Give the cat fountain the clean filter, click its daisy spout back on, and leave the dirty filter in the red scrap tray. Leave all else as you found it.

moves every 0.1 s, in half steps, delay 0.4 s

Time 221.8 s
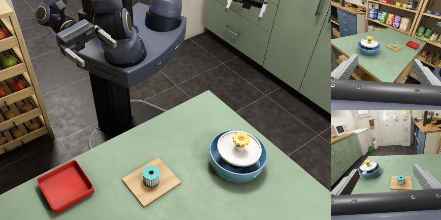C544 R456653465574514434433504426110e444582539 L573663540467517407406490532110e551593622

hold
B500500494
B500500479
B500500461
R497500500 B500500447
B499500443
L497498500 B499500449
B500500461
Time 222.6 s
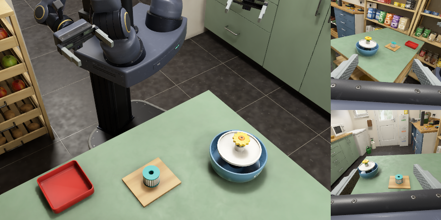C544 R450653466570514430429504430110e442582540 L571663535461517409408490537110e553593618

L499498502 B500500480
hold
hold
hold
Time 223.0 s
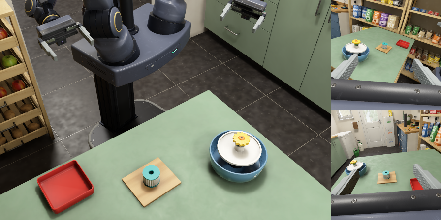C544 R434653470559514421420504441110e437582544 L563663521449517416414490550110e558593605

hold
R504506498504496501460 L498504489504504501462
R511514496512492501460 L498508476512508501500
R519524492519486504460 L497516460519514502500
R524528488524482505500 L497520450526516499500
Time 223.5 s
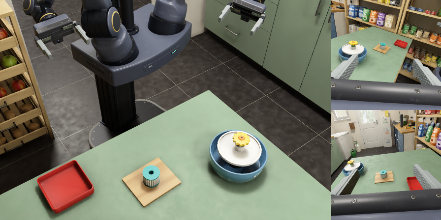C544 R433653470558514420419504441110e436582545 L563663520448517416415490551110e559593604

R528534486527480507461 L497526440530516497500
R530536487528480509500 L497526433532516497500
R531538488529480511500 L498528429534512495500
R532538487529478511500 L498528426534510491500
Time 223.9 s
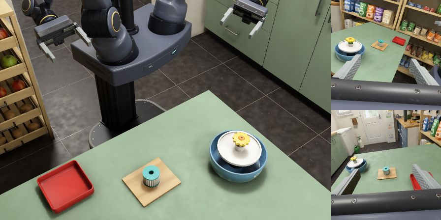C544 R435656470563521425422508437099e436582543 L563665515443523421418485555092e560594600

R531538485528478513500 L499530424534506488500
R531538485526478515500 L500530420535504486500
R534538485525478516500 L500530416535500483500
R536540482524478518500 L501530411533496479500
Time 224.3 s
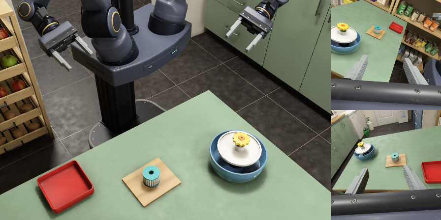C544 R443664466571541443433517428064e434582537 L563671500435543437424472559072e563598583

R537540480523478519500 L499528407529492477500
R535538479522478521500 L499526407525488476500
R541540475519476524500 L500526403522484474500
R546542472517476525500 L500524403517480473500
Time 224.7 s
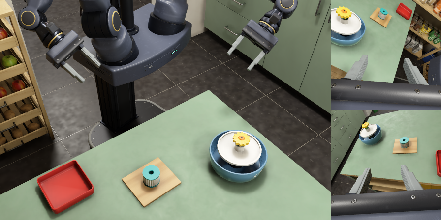C544 R449672463573556462441524423060e432581532 L563677485438561450423466554072e561602570

R554542468512476524500 L497522400513478472500
R560542462509476524500 L495520399510474473500
R571542455504474525500 L495518399505472474500
R576542452499476524500 L496514402498470476500
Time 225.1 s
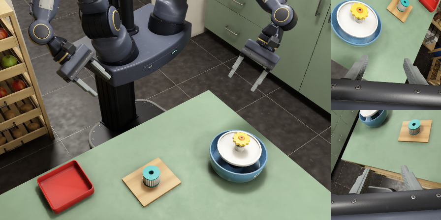C544 R458682457567573487452529417060e428583517 L563684462456581461413471540072e550612547

R583538452495476521500 L494510411494472478500
R586534454491478516500 L493506425492476481500
R594532458487480510500 L493502442491480486500
R597528460488484506500 L496502465492486491500
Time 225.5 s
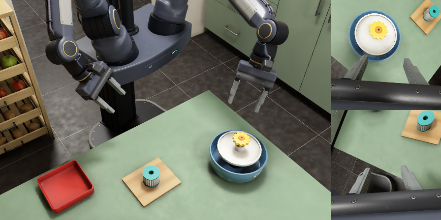C544 R469690450555583501461527412060e427586504 L562688444476589461404485524072e542621536

R600524462486486502500 L498500483
R601520468486486499500
R602516473485488494500
R607514477484488491500 L499498504
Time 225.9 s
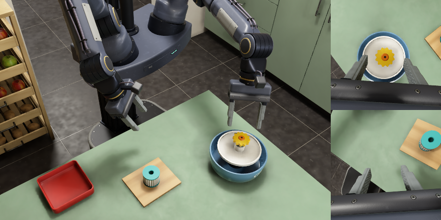C544 R487698439544590504473518405060e433592487 L561690427495589455400498507072e535634527

R610510479487490488500e545536456
R608508485488492486500
R602504491489494484500
R590500497492496484500
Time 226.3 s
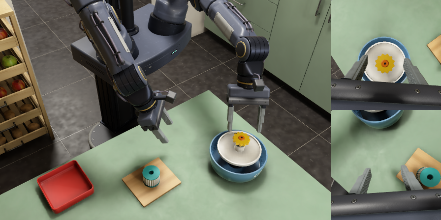C544 R512703431545589500484508402060e447600474 L561690425498588453400500504072e534635526

R568498498495496486500
R546498499496498489500
R523498502
hold
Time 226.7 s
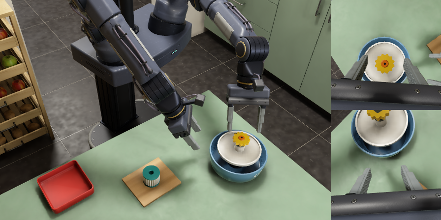C544 R531705429552585496490502401060e453605469 L561690424498588453400500505072e534635526

hold
R499498502
hold
hold
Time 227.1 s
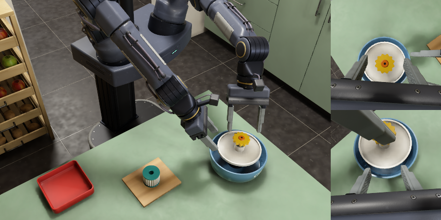C544 R542705428558581495492500400060e457608466 L561690424498588453400500505072e534635526

R499498504
R499496504 L500496507
hold
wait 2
R500514500 L500516503
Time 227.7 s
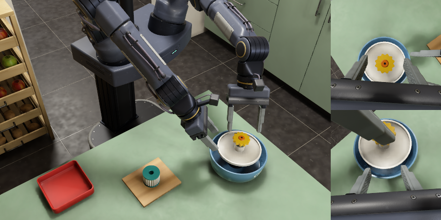C544 R542705428559581495491500400060e457608466 L561690424498588453400500505072e534635526

R501530498 L502536501
R500538500 L500554500
R500534500 L500558500
R499528504 L499550502
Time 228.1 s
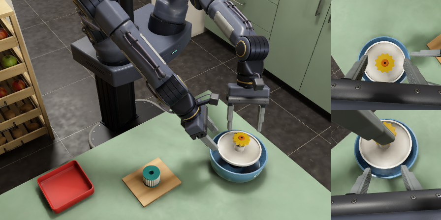C544 R542705428559581495491500400060e457608466 L561690425498588453400500505072e534635526

R500518503 L499536504
R499510504 L499518504
hold
hold
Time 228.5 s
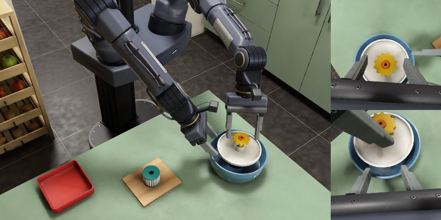C544 R542712428558581495491500400060e458612463 L561699424498588453400500505072e534638525

hold
L500498503500500500460
L500498503500500500460
L500498503500500500460
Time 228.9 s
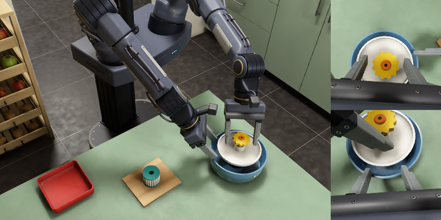C544 R542714428559581495491500400060e458614461 L561705424498588453400500505072e534640524

hold
L499498504500500500460
L499498504500500500460
L500498503500500500490
L500498503500500500490
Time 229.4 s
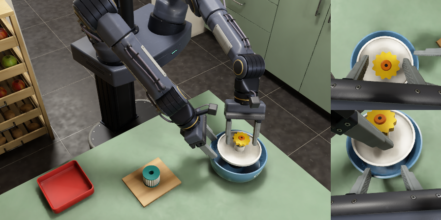C544 R542714428559581495491500400060e458614461 L561705424498588453400500505054e534640524

L500498503500498500490
hold
L500494503
L499488504
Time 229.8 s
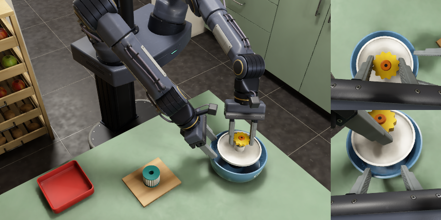C544 R542714428559581495491500400060e458614461 L561705424498588453400500505049e534640524

L499480504
L499474504
L500478503
L500474503
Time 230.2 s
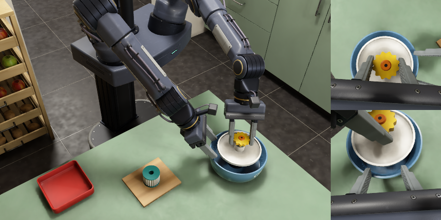C544 R542714428559581495491500400060e458614461 L561705424498588453400500504049e534640524

L500478503
L499488504
hold
hold
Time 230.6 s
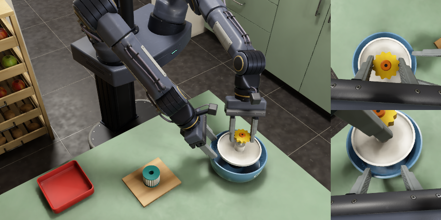C544 R542714428559581495491500400060e458614461 L561701424498588453400500504049e534639525

L499498502
hold
hold
R500486503 L502478507
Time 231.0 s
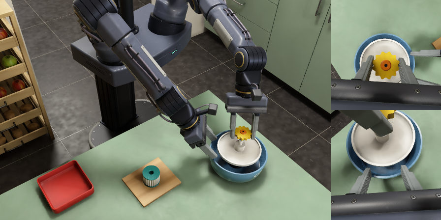C544 R542714428559581495491500400060e458614461 L561698424498588453400500504049e534638525

R503466502 L508460513
R516446502500506503500 L523456539500496500500
R530442500501516508500 L539470569500490500500
R550452497503524512500 L552480591500486500500e494406548
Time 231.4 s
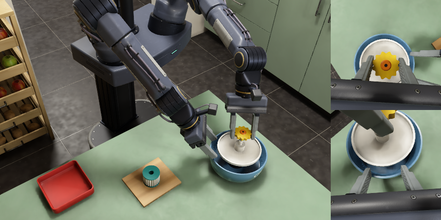C544 R542714428559581495491500400060e458613462 L561698424498589454400500504049e534637525

R564466495504530515500 L559490599500484500500e500420550
R568476493504534518500e599500548 L556496592500486500500e508438546
R566482494502534517500 L552498584500488500500
R547512497502524511500 L540498564501490498500
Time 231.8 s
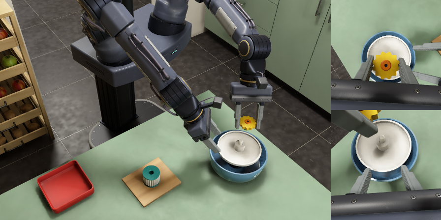C544 R546704427555583492484501401060e466606470 L567691433500588453400500499049e534621533

R527544500500514507500 L527498547503492500500
R508554499500506503500 L511498523
R502542501
R499522502
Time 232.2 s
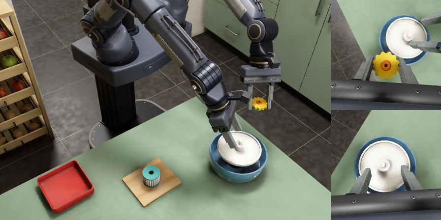C544 R558700426544588484465501406060e481606477 L576690449504588453400500491049e535612540

hold
hold
hold
hold
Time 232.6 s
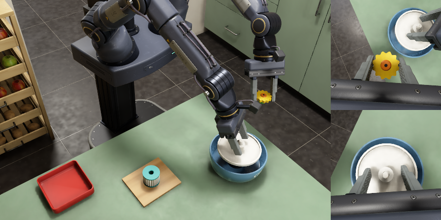C544 R562709425540590482459500409060e489612477 L580690455506589454401500487049e536609543

hold
hold
hold
L499498502
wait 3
R499498502500500500460
R499498502500500500460
R499498502500500500460
hold
hold
R499498504499500502460
R499498504499500502467
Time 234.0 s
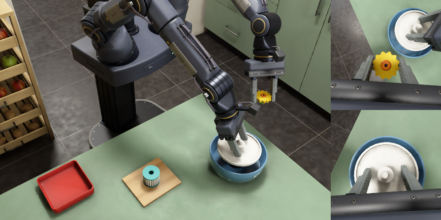C544 R562710425540590482459500409060e489612477 L580690455506589454401500487049e536609543

hold
R499490502
R499472502
R500450500
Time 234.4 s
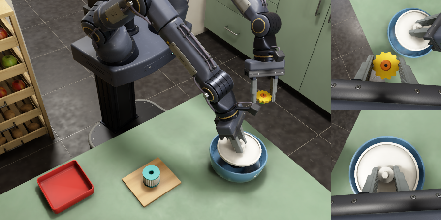C544 R562710425540590482459500409029e489612478 L580690455506589454401500487049e536609543

R500436503
R494430511
R483436527
R465456547500498500500
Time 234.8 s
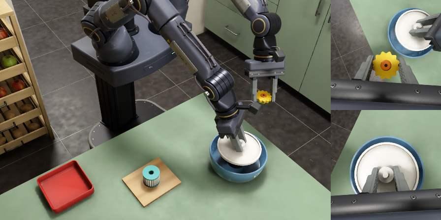C544 R562707425539590482459500409028e488610479 L580690455506589454401500487049e536609543

R450492567500496500500
R440516580500494500500 L499498502498500499500
R437526585500494500500
R438530584500494500500
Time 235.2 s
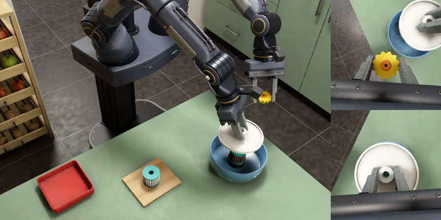C544 R561695428540590482459500409028e484604483 L580690455506589454401500487049e536609543

R439538582 L500498503
R447552575502496501500e490490513
R455566564502496501500e508504499
R463576550500496500500
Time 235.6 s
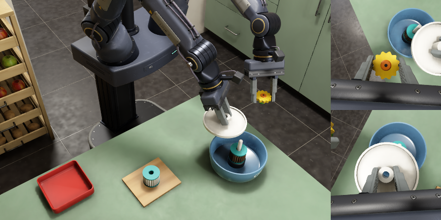C544 R549696442541590483462500407028e475595489 L580690455506588454401500487049e535609543

R474584535
R483580522500498500500
R490566513
R495548506
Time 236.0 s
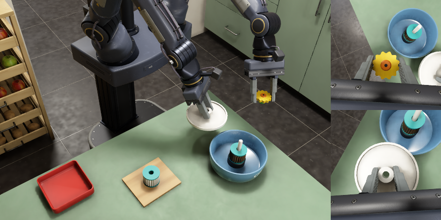C544 R537709459541590485465500406028e473594490 L580690455506588454401500487049e536609543

R498534503
R500520503
hold
hold
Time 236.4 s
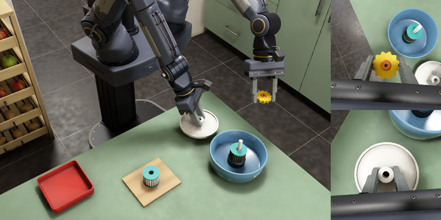C544 R534723462541590485466500406028e478600483 L580690455506588454401500487049e536609543

hold
R499500502500500500540
R499500502500500500540
R499500502500500500540
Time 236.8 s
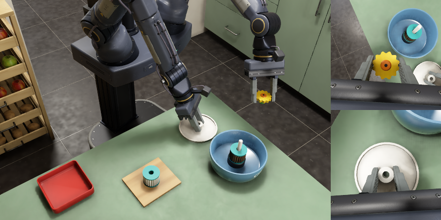C544 R534728462542590485466500406028e479604480 L580690455506588454401500487049e536609543

R499500502500500500540
R499500502500500500540
R499500502500500500540
R499500502500500500540
R499500502500500500540
R500498503500500500528
R500498503
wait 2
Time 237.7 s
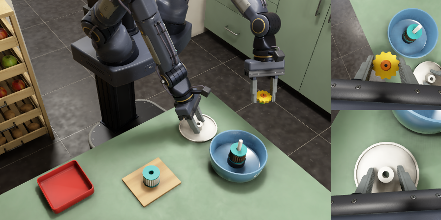C544 R534728462541590485466500406053e479604480 L580690455506588454401500487049e536609543

R500488500
R500470500
R502450497
R510430490
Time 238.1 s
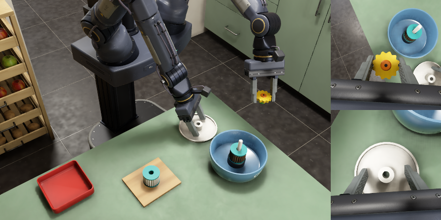C544 R534728463541590486466500406073e479604480 L580690455506588454401500487049e536609543

R525426469500502500500
R543438445500504500500
R555456429500506500500
R561464421499506502500
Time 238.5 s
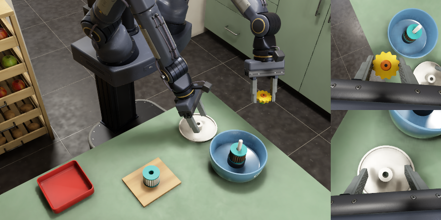C544 R535721462541590486466500406073e477600483 L580690455506588454401500487049e536609543

R562464419499506502500e535526483
R558464421e531530478
R556466425498504499500e534532478
R553470432498504499500
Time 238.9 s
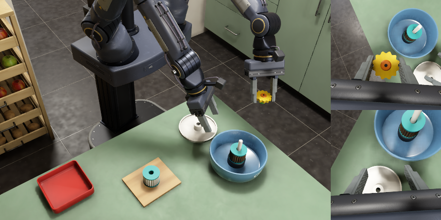C544 R544709450541590484463501407073e477597488 L580690455506588454401500487049e536609543

R545474443498506499500
R531480458
R519486477
hold
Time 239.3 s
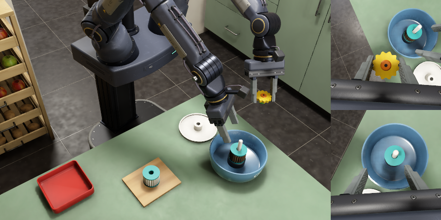C544 R558702432540590483460500408073e486604484 L580690455506588454401500487049e535608543

R500496500
hold
hold
R499514502
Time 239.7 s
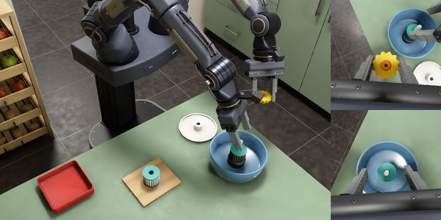C544 R562699425540590482459500409073e489607483 L580690455506588454401500487049e535608543

R499532502
R500552503
R500560503
R500562503
R499558502
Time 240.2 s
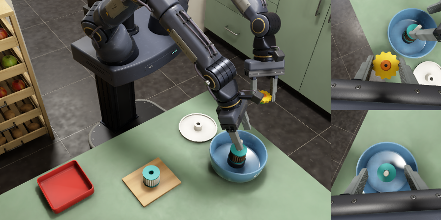C544 R562700425540590482459500409073e489607482 L580690455506588454401500487049e536608543

R498544503
R498532503
R499516502
hold
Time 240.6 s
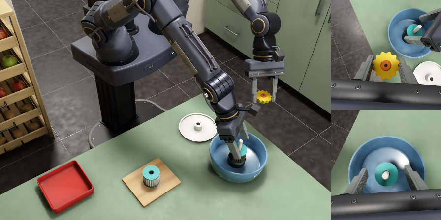C544 R562714425540590482459500409073e493614478 L580690455506588454401500487049e536608543

R500498503
hold
R499498502500500500460
R499498502500500500460
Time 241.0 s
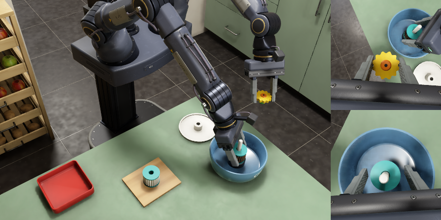C544 R562720425540590482459500409073e494617477 L580690455506588454401500487049e535608543

R499498502500500500460
hold
R500498503500500500460
R500498503500500500490
R499494502500500500490
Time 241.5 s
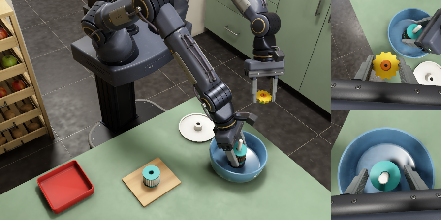C544 R562720425540590482459500409065e494617477 L580690455506588454401500487049e536608543

R499478502500500500490
R499458502
R500440503
R499430502
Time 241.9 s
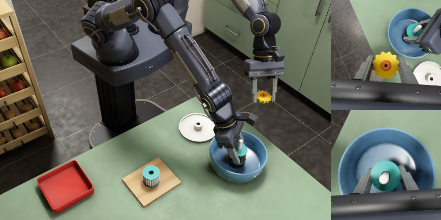C544 R562720425540590482459500409050e494617477 L580690455506588454401500487049e536608543

R499424502
R499424502
R493422500500502500500
R480426497500504500500
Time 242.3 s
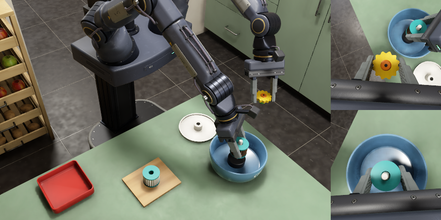C544 R562711425540590482459500409050e493613479 L580690455506588454401500487049e535608543

R449446492500510500500e457466511
R416476485500518500500
R397498481500522500500
R393508480500524500500
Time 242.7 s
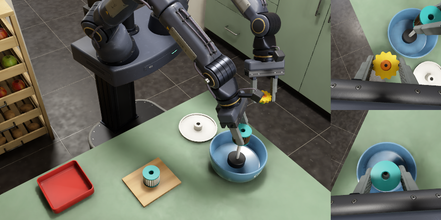C544 R561694425540590482458500409050e487604485 L580690455506588454401500487049e536608543

R390512481500524500500
R392512482500522500500
R388512479499522502500
R390510481499524502500
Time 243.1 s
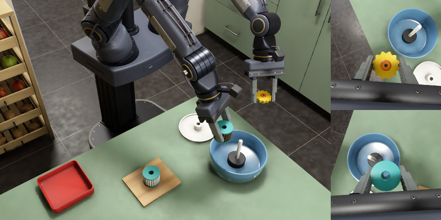C544 R544691421537590477447500415050e479599486 L580690455506588454401500488049e536608543

R387512481502524501500
R390512481502524501500
R390512481500524500500
R388510479499524502500
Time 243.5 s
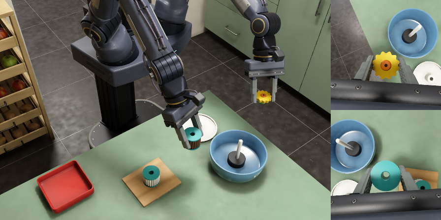C544 R521694417533590471433500425050e469594486 L580690455506588454401500487049e536608543

R387510481500524500500
R392512482500522500500
R387512481500524500500
R389512482499524502500
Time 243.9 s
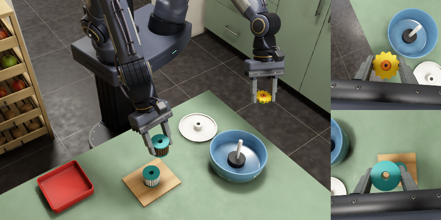C544 R498697412527590466421500438050e460592486 L580690455506588454401500487049e536609543

R390510481499524502500e463506490
R389510482500524500500
R390510481500522500500
R387512481500524500500
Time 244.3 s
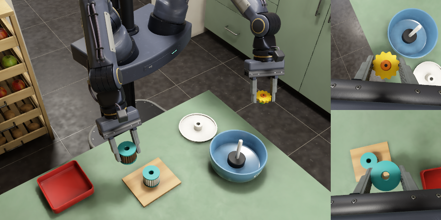C544 R475700407521590462412501452050e451592485 L580690455506588454401500487049e536609543

R392516482499524502500
R395524484499522502500
R415540487500518500500
R439554492500514500500
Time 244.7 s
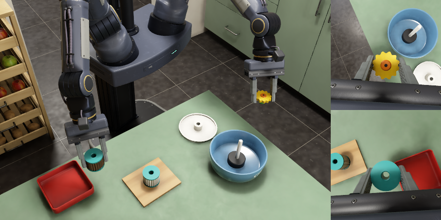C544 R452702403515590459405500467050e444593483 L580690455506588454401500487049e536609543

R468554496
R487540500
R498520503
R499506504
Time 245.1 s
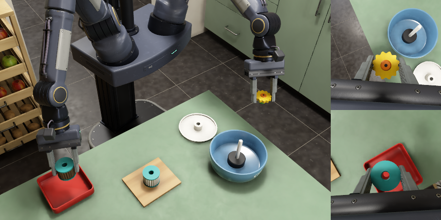C544 R433709399508590457402500482050e438598477 L580690455506588454401500487049e536609543

hold
hold
R500512503
R499528502
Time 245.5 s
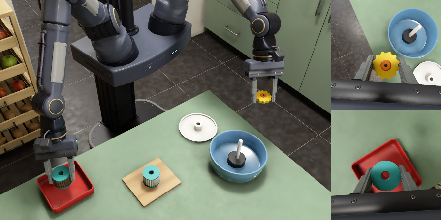C544 R430717399507590457401500483050e435603472 L580690455506588454401500487049e536609543

R499538502
R499536502
R500528503
R500518503
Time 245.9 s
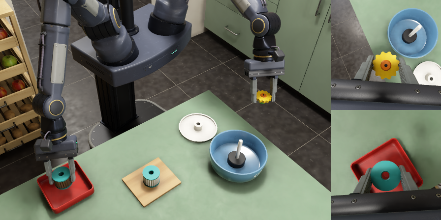C544 R430719399507590457401500483050e435603471 L580690455506588454401500487049e536609543

R500508503
R500504503
hold
hold
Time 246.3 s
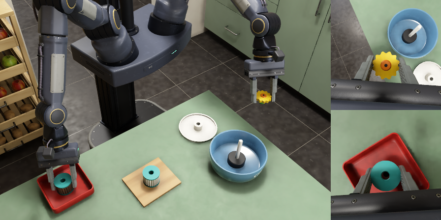C544 R430726398507590457401500483050e432608467 L580690455506588454401500487049e536609543

R500504503500500500524
hold
hold
hold
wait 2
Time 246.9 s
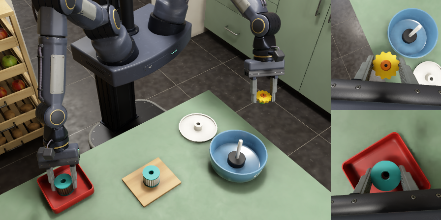C544 R430726398507590457401500483050e431608467 L580690455506588454401500487049e536609543

R500486503
R500468503
R505442504
R511420506500498500500
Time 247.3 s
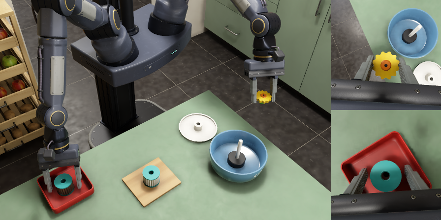C544 R430727398507590457401500483074e431609467 L580690455506588454401500487049e536609543

R536424509500492500500
R571448515500484500500
R597478520500476500500
R609494521500474500500
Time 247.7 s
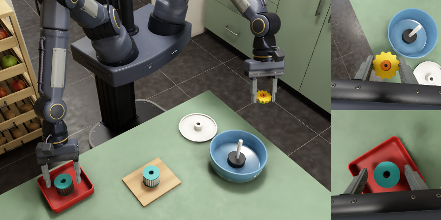C544 R431719399507590457401500483074e434605470 L580690455506588454401500487049e536609543

R613500522500474500500
R617502524500474500500e531498498
R614502525500472500500
R615502523500472500500
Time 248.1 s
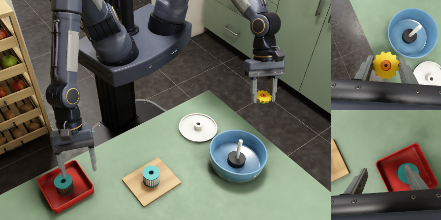C544 R446710401513590458404500471074e441598477 L580690455506588454401500487049e536609543

R608502523500474500500
R599500521500476500500
R581500518500480497500
R558500513500486497500
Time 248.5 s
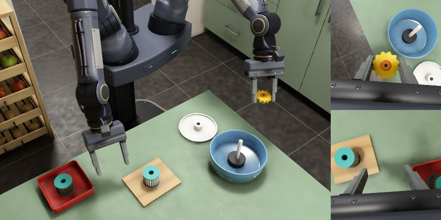C544 R472711406521590462413500451074e450597477 L580690455506588454401500487049e536608543

R534498508500492500500
R516498505
hold
hold
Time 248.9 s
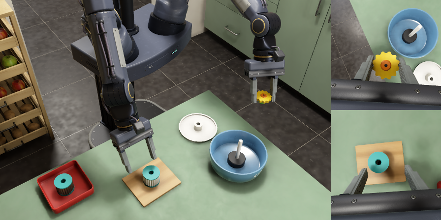C544 R490712410527590465421500439074e456598477 L580690455506588454401500487049e536608543

hold
R504512498
R508530493
R511548488
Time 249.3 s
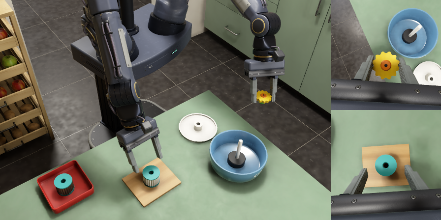C544 R492712410527590466422500438074e458598477 L580690455506588454401500487049e536608543

R512552487
R510546490
R508532493
R504516498
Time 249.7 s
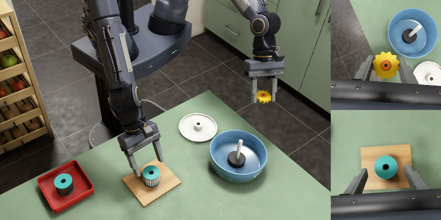C544 R493718408527590466422500438074e459602472 L580690455506588454401500487049e536608543

hold
hold
hold
hold
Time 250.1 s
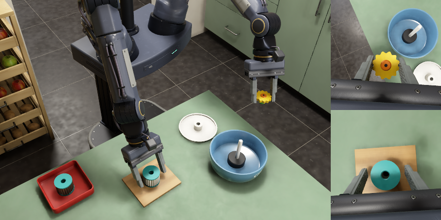C544 R495725406527590466422500438074e460607467 L580690455506588454401500487049e536608543

R499498502500500500460
R499498502500500500460
R500498503500500500460
R500498503500500500460
R500498503500500500460
R499498502498500499490
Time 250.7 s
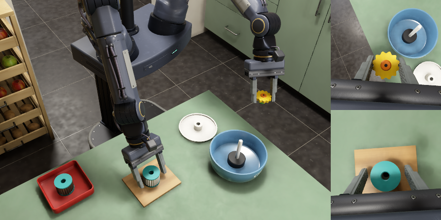C544 R495725406527590466422500438073e461608467 L580690455506588454401500487049e536608543

R499494502498500499490
R500478503500500500490
R502458504
R505438504
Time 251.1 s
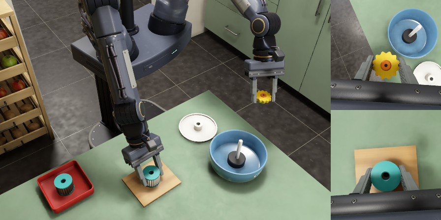C544 R495725406527590466422500438051e461608467 L580690455506588454401500487049e536608543

R509426504500498500500
R520422507500496500500
R530420510500494500500e507468545
R546428515500490500500e509474539
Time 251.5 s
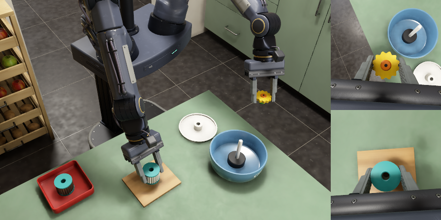C544 R495720406527590466422500438051e461605469 L580690455506588454401500487049e536608543

R560436520500488500500e516480532
R577450524500484500500e527490525
R590464527499482502500e534498518
R600480530500480500500e543508509
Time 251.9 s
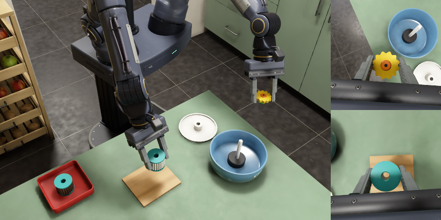C544 R500704407529590467424500435051e462598479 L580690455506588454401500487049e536609543

R605492533500480500500e548514503
R608500533500478500500
R609504534498478499500
R606504531498478499500
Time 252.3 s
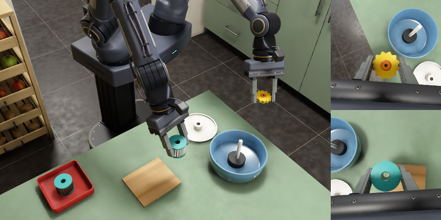C544 R519695413532590471433500425051e469595485 L580690455506588454401500487049e536609543

R608504535501478498500
R599504531500480500500
R587502527498482499500
R565500520498488499500
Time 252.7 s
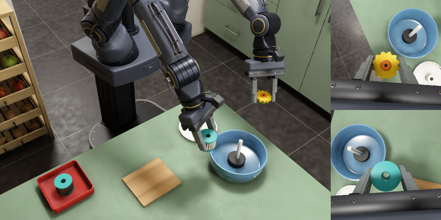C544 R539696418536590475444500417051e476598485 L580690455506588454401500487049e535609543

R544500515501492498500
R521500508
R506498505500498500500
hold
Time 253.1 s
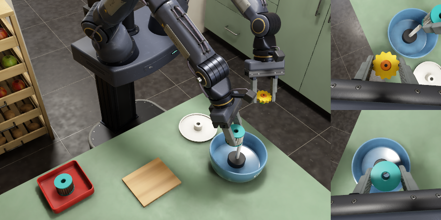C544 R558697424539590481456500410051e487604485 L580690455506588454401500487049e535609543

hold
R497510500
R497520500
R499530502
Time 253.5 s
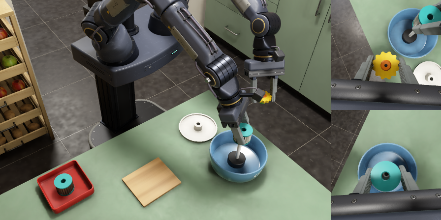C544 R563697425540590482459500409051e490607485 L580690455506588454401500487049e535609543

R500536503
R499550502
R499562502
R499566502
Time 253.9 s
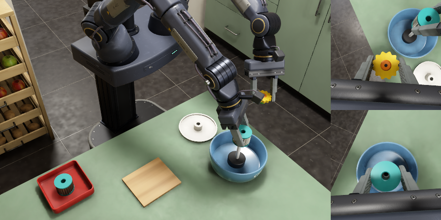C544 R562700425540590482459500409051e491607484 L580690455506588454401500487049e535609543

R499558502498500499500
R499544502
R498530503
R499514504
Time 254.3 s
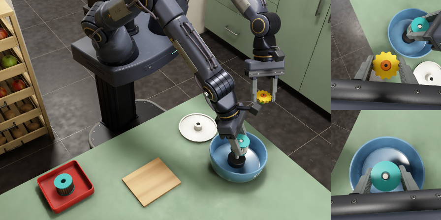C544 R563713425539590482459500409051e494614481 L580690455506588454401500487049e535609543

hold
R500502503
hold
R500502503500500500519
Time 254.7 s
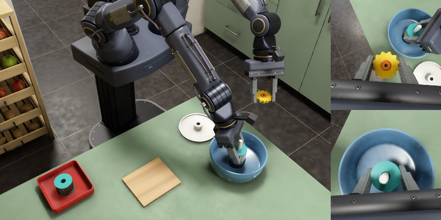C544 R562720425540590482459500409051e496617478 L580690455506588454401500487049e535608543

hold
hold
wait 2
R499496502
R499492502
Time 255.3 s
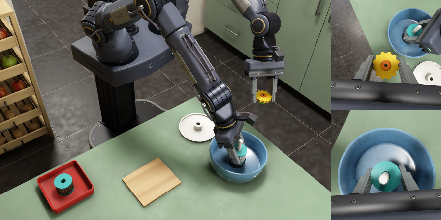C544 R562720425540590482459500409051e496617478 L580690455506588454401500487049e536609543

R499478502
R500458503
R500430503
R498410503
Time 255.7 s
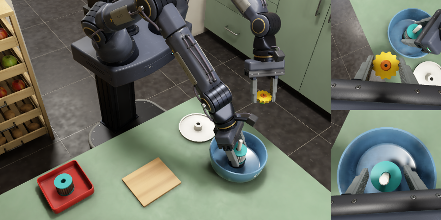C544 R563721425540590482459500409070e496617478 L580690455506588454401500487049e535609543

R489404514
R479416529500498500500e463448527
R461466553500496500500
R448516571500496500500
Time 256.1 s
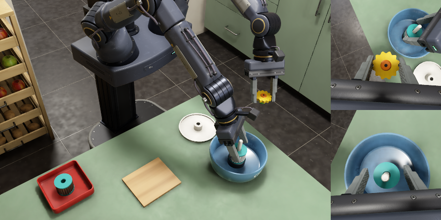C544 R563710425540590482459500409070e493611482 L580690455506588454401500487049e535609543

R442550581502494501500
R441554583
R440554580500496500500
R442552579500494500500
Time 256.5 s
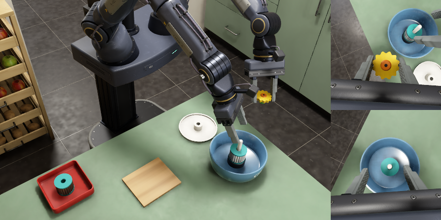C544 R557699433540590482460500408070e485601488 L580690455506588454401500487049e536608543

R444550575
R452540564500496500500
R462532551
R474522535500498500500
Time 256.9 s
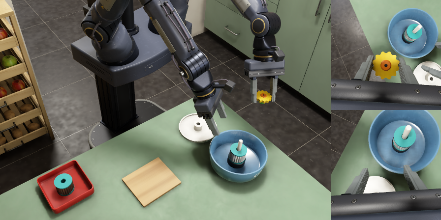C544 R546708447541590484463500407070e480597489 L580690455506588454401500487049e536608543

R487510518
R494502508
hold
hold
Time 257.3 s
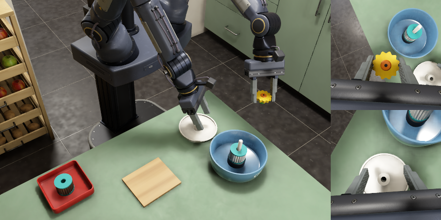C544 R536718460542590485466500406070e477597487 L580690455506588454401500487049e536608543

R500518503
R498536503
R496544502
R498536503
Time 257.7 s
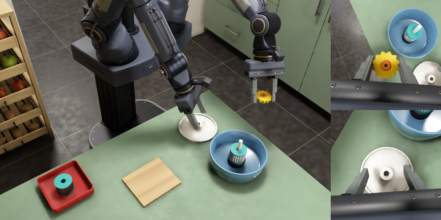C544 R534719462542590485466500406070e476597486 L580690455506588454401500487049e536608543

R500520503
hold
R499500502
hold
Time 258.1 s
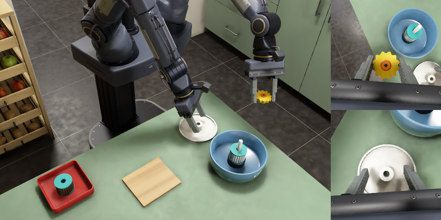C544 R534726463541590485466500406070e479603480 L580690455506588454401500487049e536608543

R499498502500500500460
R500498503500500500460
R500498503500500500460
R499498502500500500460
R499498502500500500460
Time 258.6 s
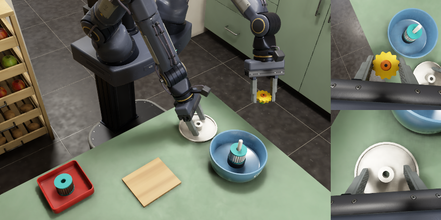C544 R534728463542590485466500406070e479604479 L580690455506588454401500487049e536608543

R499498502500500500463
hold
hold
R500496503
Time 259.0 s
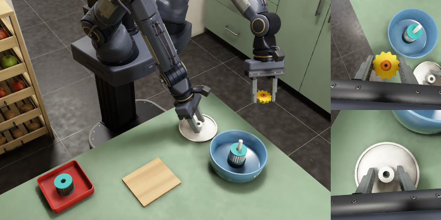C544 R534728463542590485466500406037e479603479 L580690455506588454401500487049e536608543

R500480503
R500458500
R501436498
R505424494
R512420487
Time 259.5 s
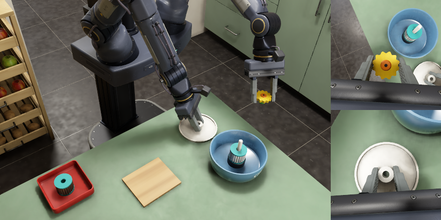C544 R534728463542590485466500406028e479603479 L580690455506588454401500487049e536608543

R518420479e484470548
R528424466499502502500e492482534
R536432452499504502500e504494518
R548448439500504500500e522508501
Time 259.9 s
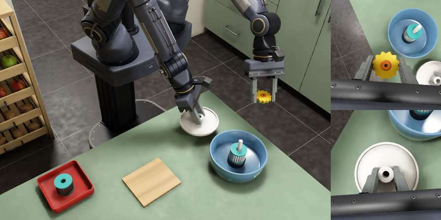C544 R535716462542590485466500406028e475596488 L580690455506588454401500487049e536608543

R556462427500506500500e537522487
R560482422498506499500e549534474
R562492416498506499500
R560500420
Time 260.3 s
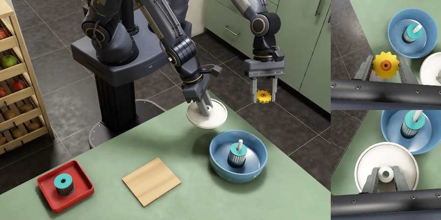C544 R540701455541590485465500406028e473591496 L580690455506588454401500487049e536609543

R556504427498504499500
R542504447498504499500
R529502464
R512498484
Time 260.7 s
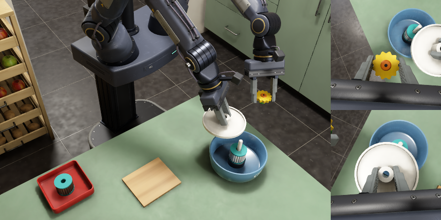C544 R554696436540590483461500408028e485600489 L580690455506588454401500487049e536609543

R504498495
hold
hold
R499508504
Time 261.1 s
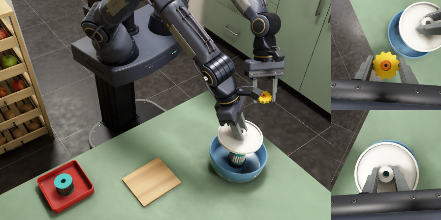C544 R562698426540590482459500409028e490606486 L580690455506588454401500487049e535608543

R499518504
R500526503
R500528503
R499532502
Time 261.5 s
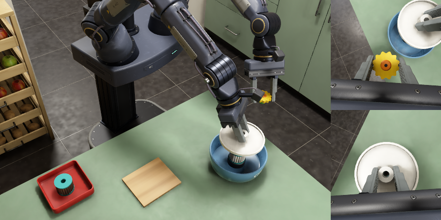C544 R562698425540590482459500409028e491606485 L580690455506588454401500487049e535608543

R499536502
R499534502
R499526502
R499512504
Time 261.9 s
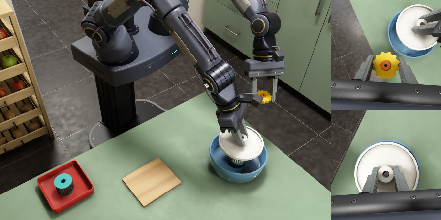C544 R562703426540590482459500409028e492608484 L580690455506588454401500487049e535608543

hold
hold
R499502502500502500531
hold
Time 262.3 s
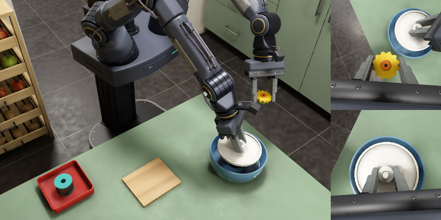C544 R562710426540590482459500409028e494612482 L580690455506588454401500487049e535608543

R499502502500500500500
hold
hold
hold
R498494503
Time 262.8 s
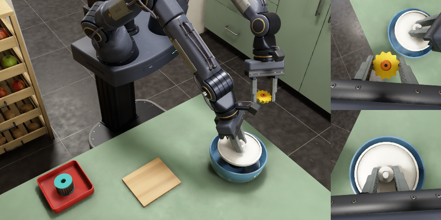C544 R562710426540590482458500409031e494612482 L580690455506588454401500487049e536609543

R499478502
R499458504
R497434508
R487420518
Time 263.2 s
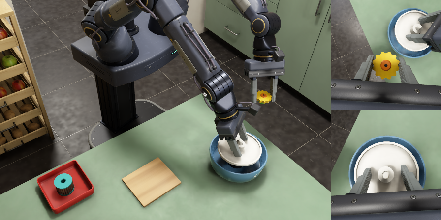C544 R562710426540590482459500409059e494612482 L580690455506588454401500487049e535608543

R461434539
R441454563500498500500 L497500500
R428476576 L488500486500502500500
R426486580 L475500467500506500500
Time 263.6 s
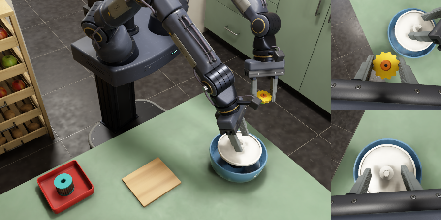C544 R562703426540590482459500409059e492608485 L580690455506588454401500487049e535608543

R422490582502498501500 L461500441500510500500
R422490582e427460535 L450500423499512502500
R430492575499498502500e432468532 L442502414499514502500
R437494568499498502500e440474530 L438506409498514499500
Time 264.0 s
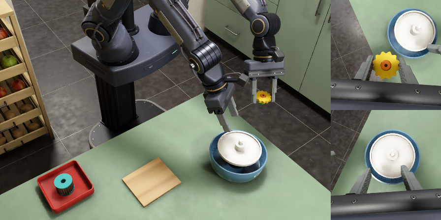C544 R550692439541590482459500409059e477593495 L579690453506588454401500488049e535611541

R455494551e458482523 L446514418498512499500
R469496535502498501500e471490516 L457526433497512500500
R485498521 L475534459
L491534486
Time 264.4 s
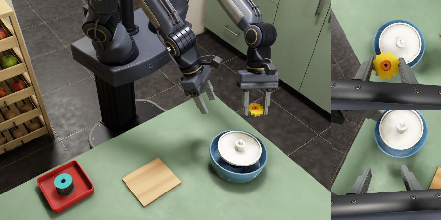C544 R534691455541590482461500408059e462586502 L568691437501589454400500498049e533624531

R499496504 L497520500
L499506504500500500500
hold
L500498503
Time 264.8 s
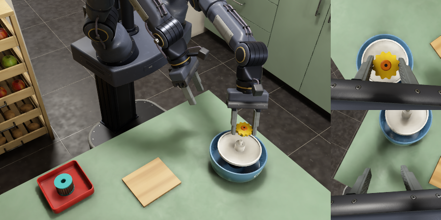C544 R529690460541590483462500408059e458584504 L561696425498588453400500504049e534637525

hold
hold
L500508503
L500518503
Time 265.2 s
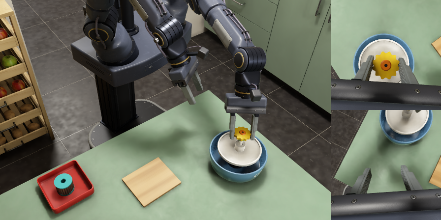C544 R529690460540590483462500408059e458584505 L560698424498588453400500504049e534638525

L500524503
L500522503
L499526504
L500532503
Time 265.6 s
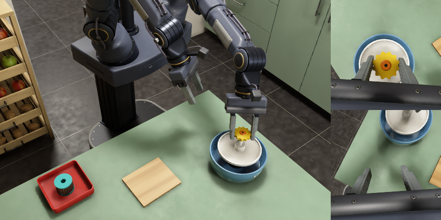C544 R529690460540590483462500408059e458584505 L561699424498588453400500504049e534638525

L500528503
L500538503
hold
hold
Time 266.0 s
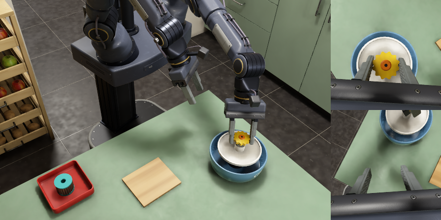C544 R529690460540590483462500408059e458584505 L561704424498588453400500504049e534640524

L500524503
L500512503
L500502503
L500492503
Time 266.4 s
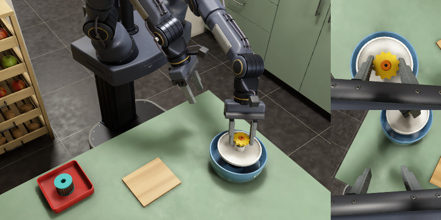C544 R529690461540590483462500408059e459584504 L561705424498587451400500504049e534640524

L500490503
hold
hold
hold
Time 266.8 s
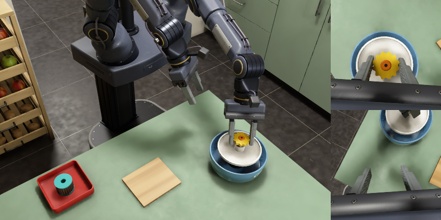C544 R529690460540590483462500408059e458584504 L561705424498588453400500504049e534640524

L500490503500500500527
hold
hold
hold
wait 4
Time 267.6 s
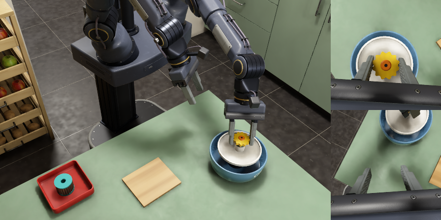C544 R529690460540590483462500408059e458584505 L561705424498588453400500504049e534640524

L499496504
L500482507
L499462512
L499442524
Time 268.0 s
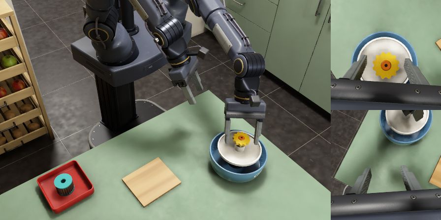C544 R529690460540590483462500408059e458584505 L561704424498588453400500504076e534640524

L501428538
L503422557
L504426572
L504436575
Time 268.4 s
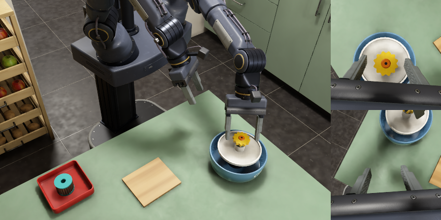C544 R529690460540590483462500408059e458584505 L561697426498588453400500504076e533634526

L503446567
L502460551
L501474536
L500486520
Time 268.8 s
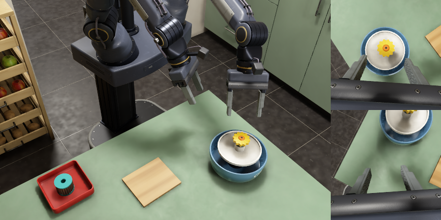C544 R529690460540590483462500408059e458584505 L561684437498588453400500504076e531619534

hold
hold
hold
hold
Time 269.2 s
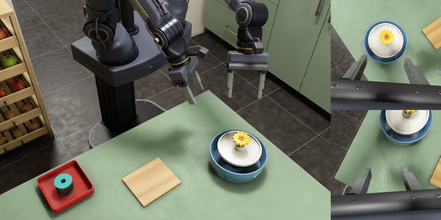C544 R529690460540590483462500408059e458584505 L562676446498588453400500504076e529607543

hold
hold
hold
hold
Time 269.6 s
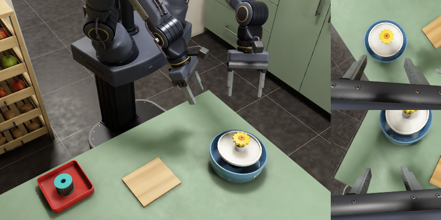C544 R529690460540590483462500408059e458584505 L562676447498588453400500504076e529607543

hold
hold
hold
hold
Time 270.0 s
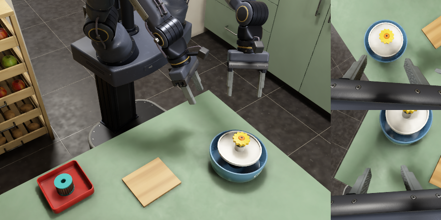C544 R529690460540590483462500408059e458584505 L562676447498588453400500504076e529607543

hold
hold
hold
hold
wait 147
done
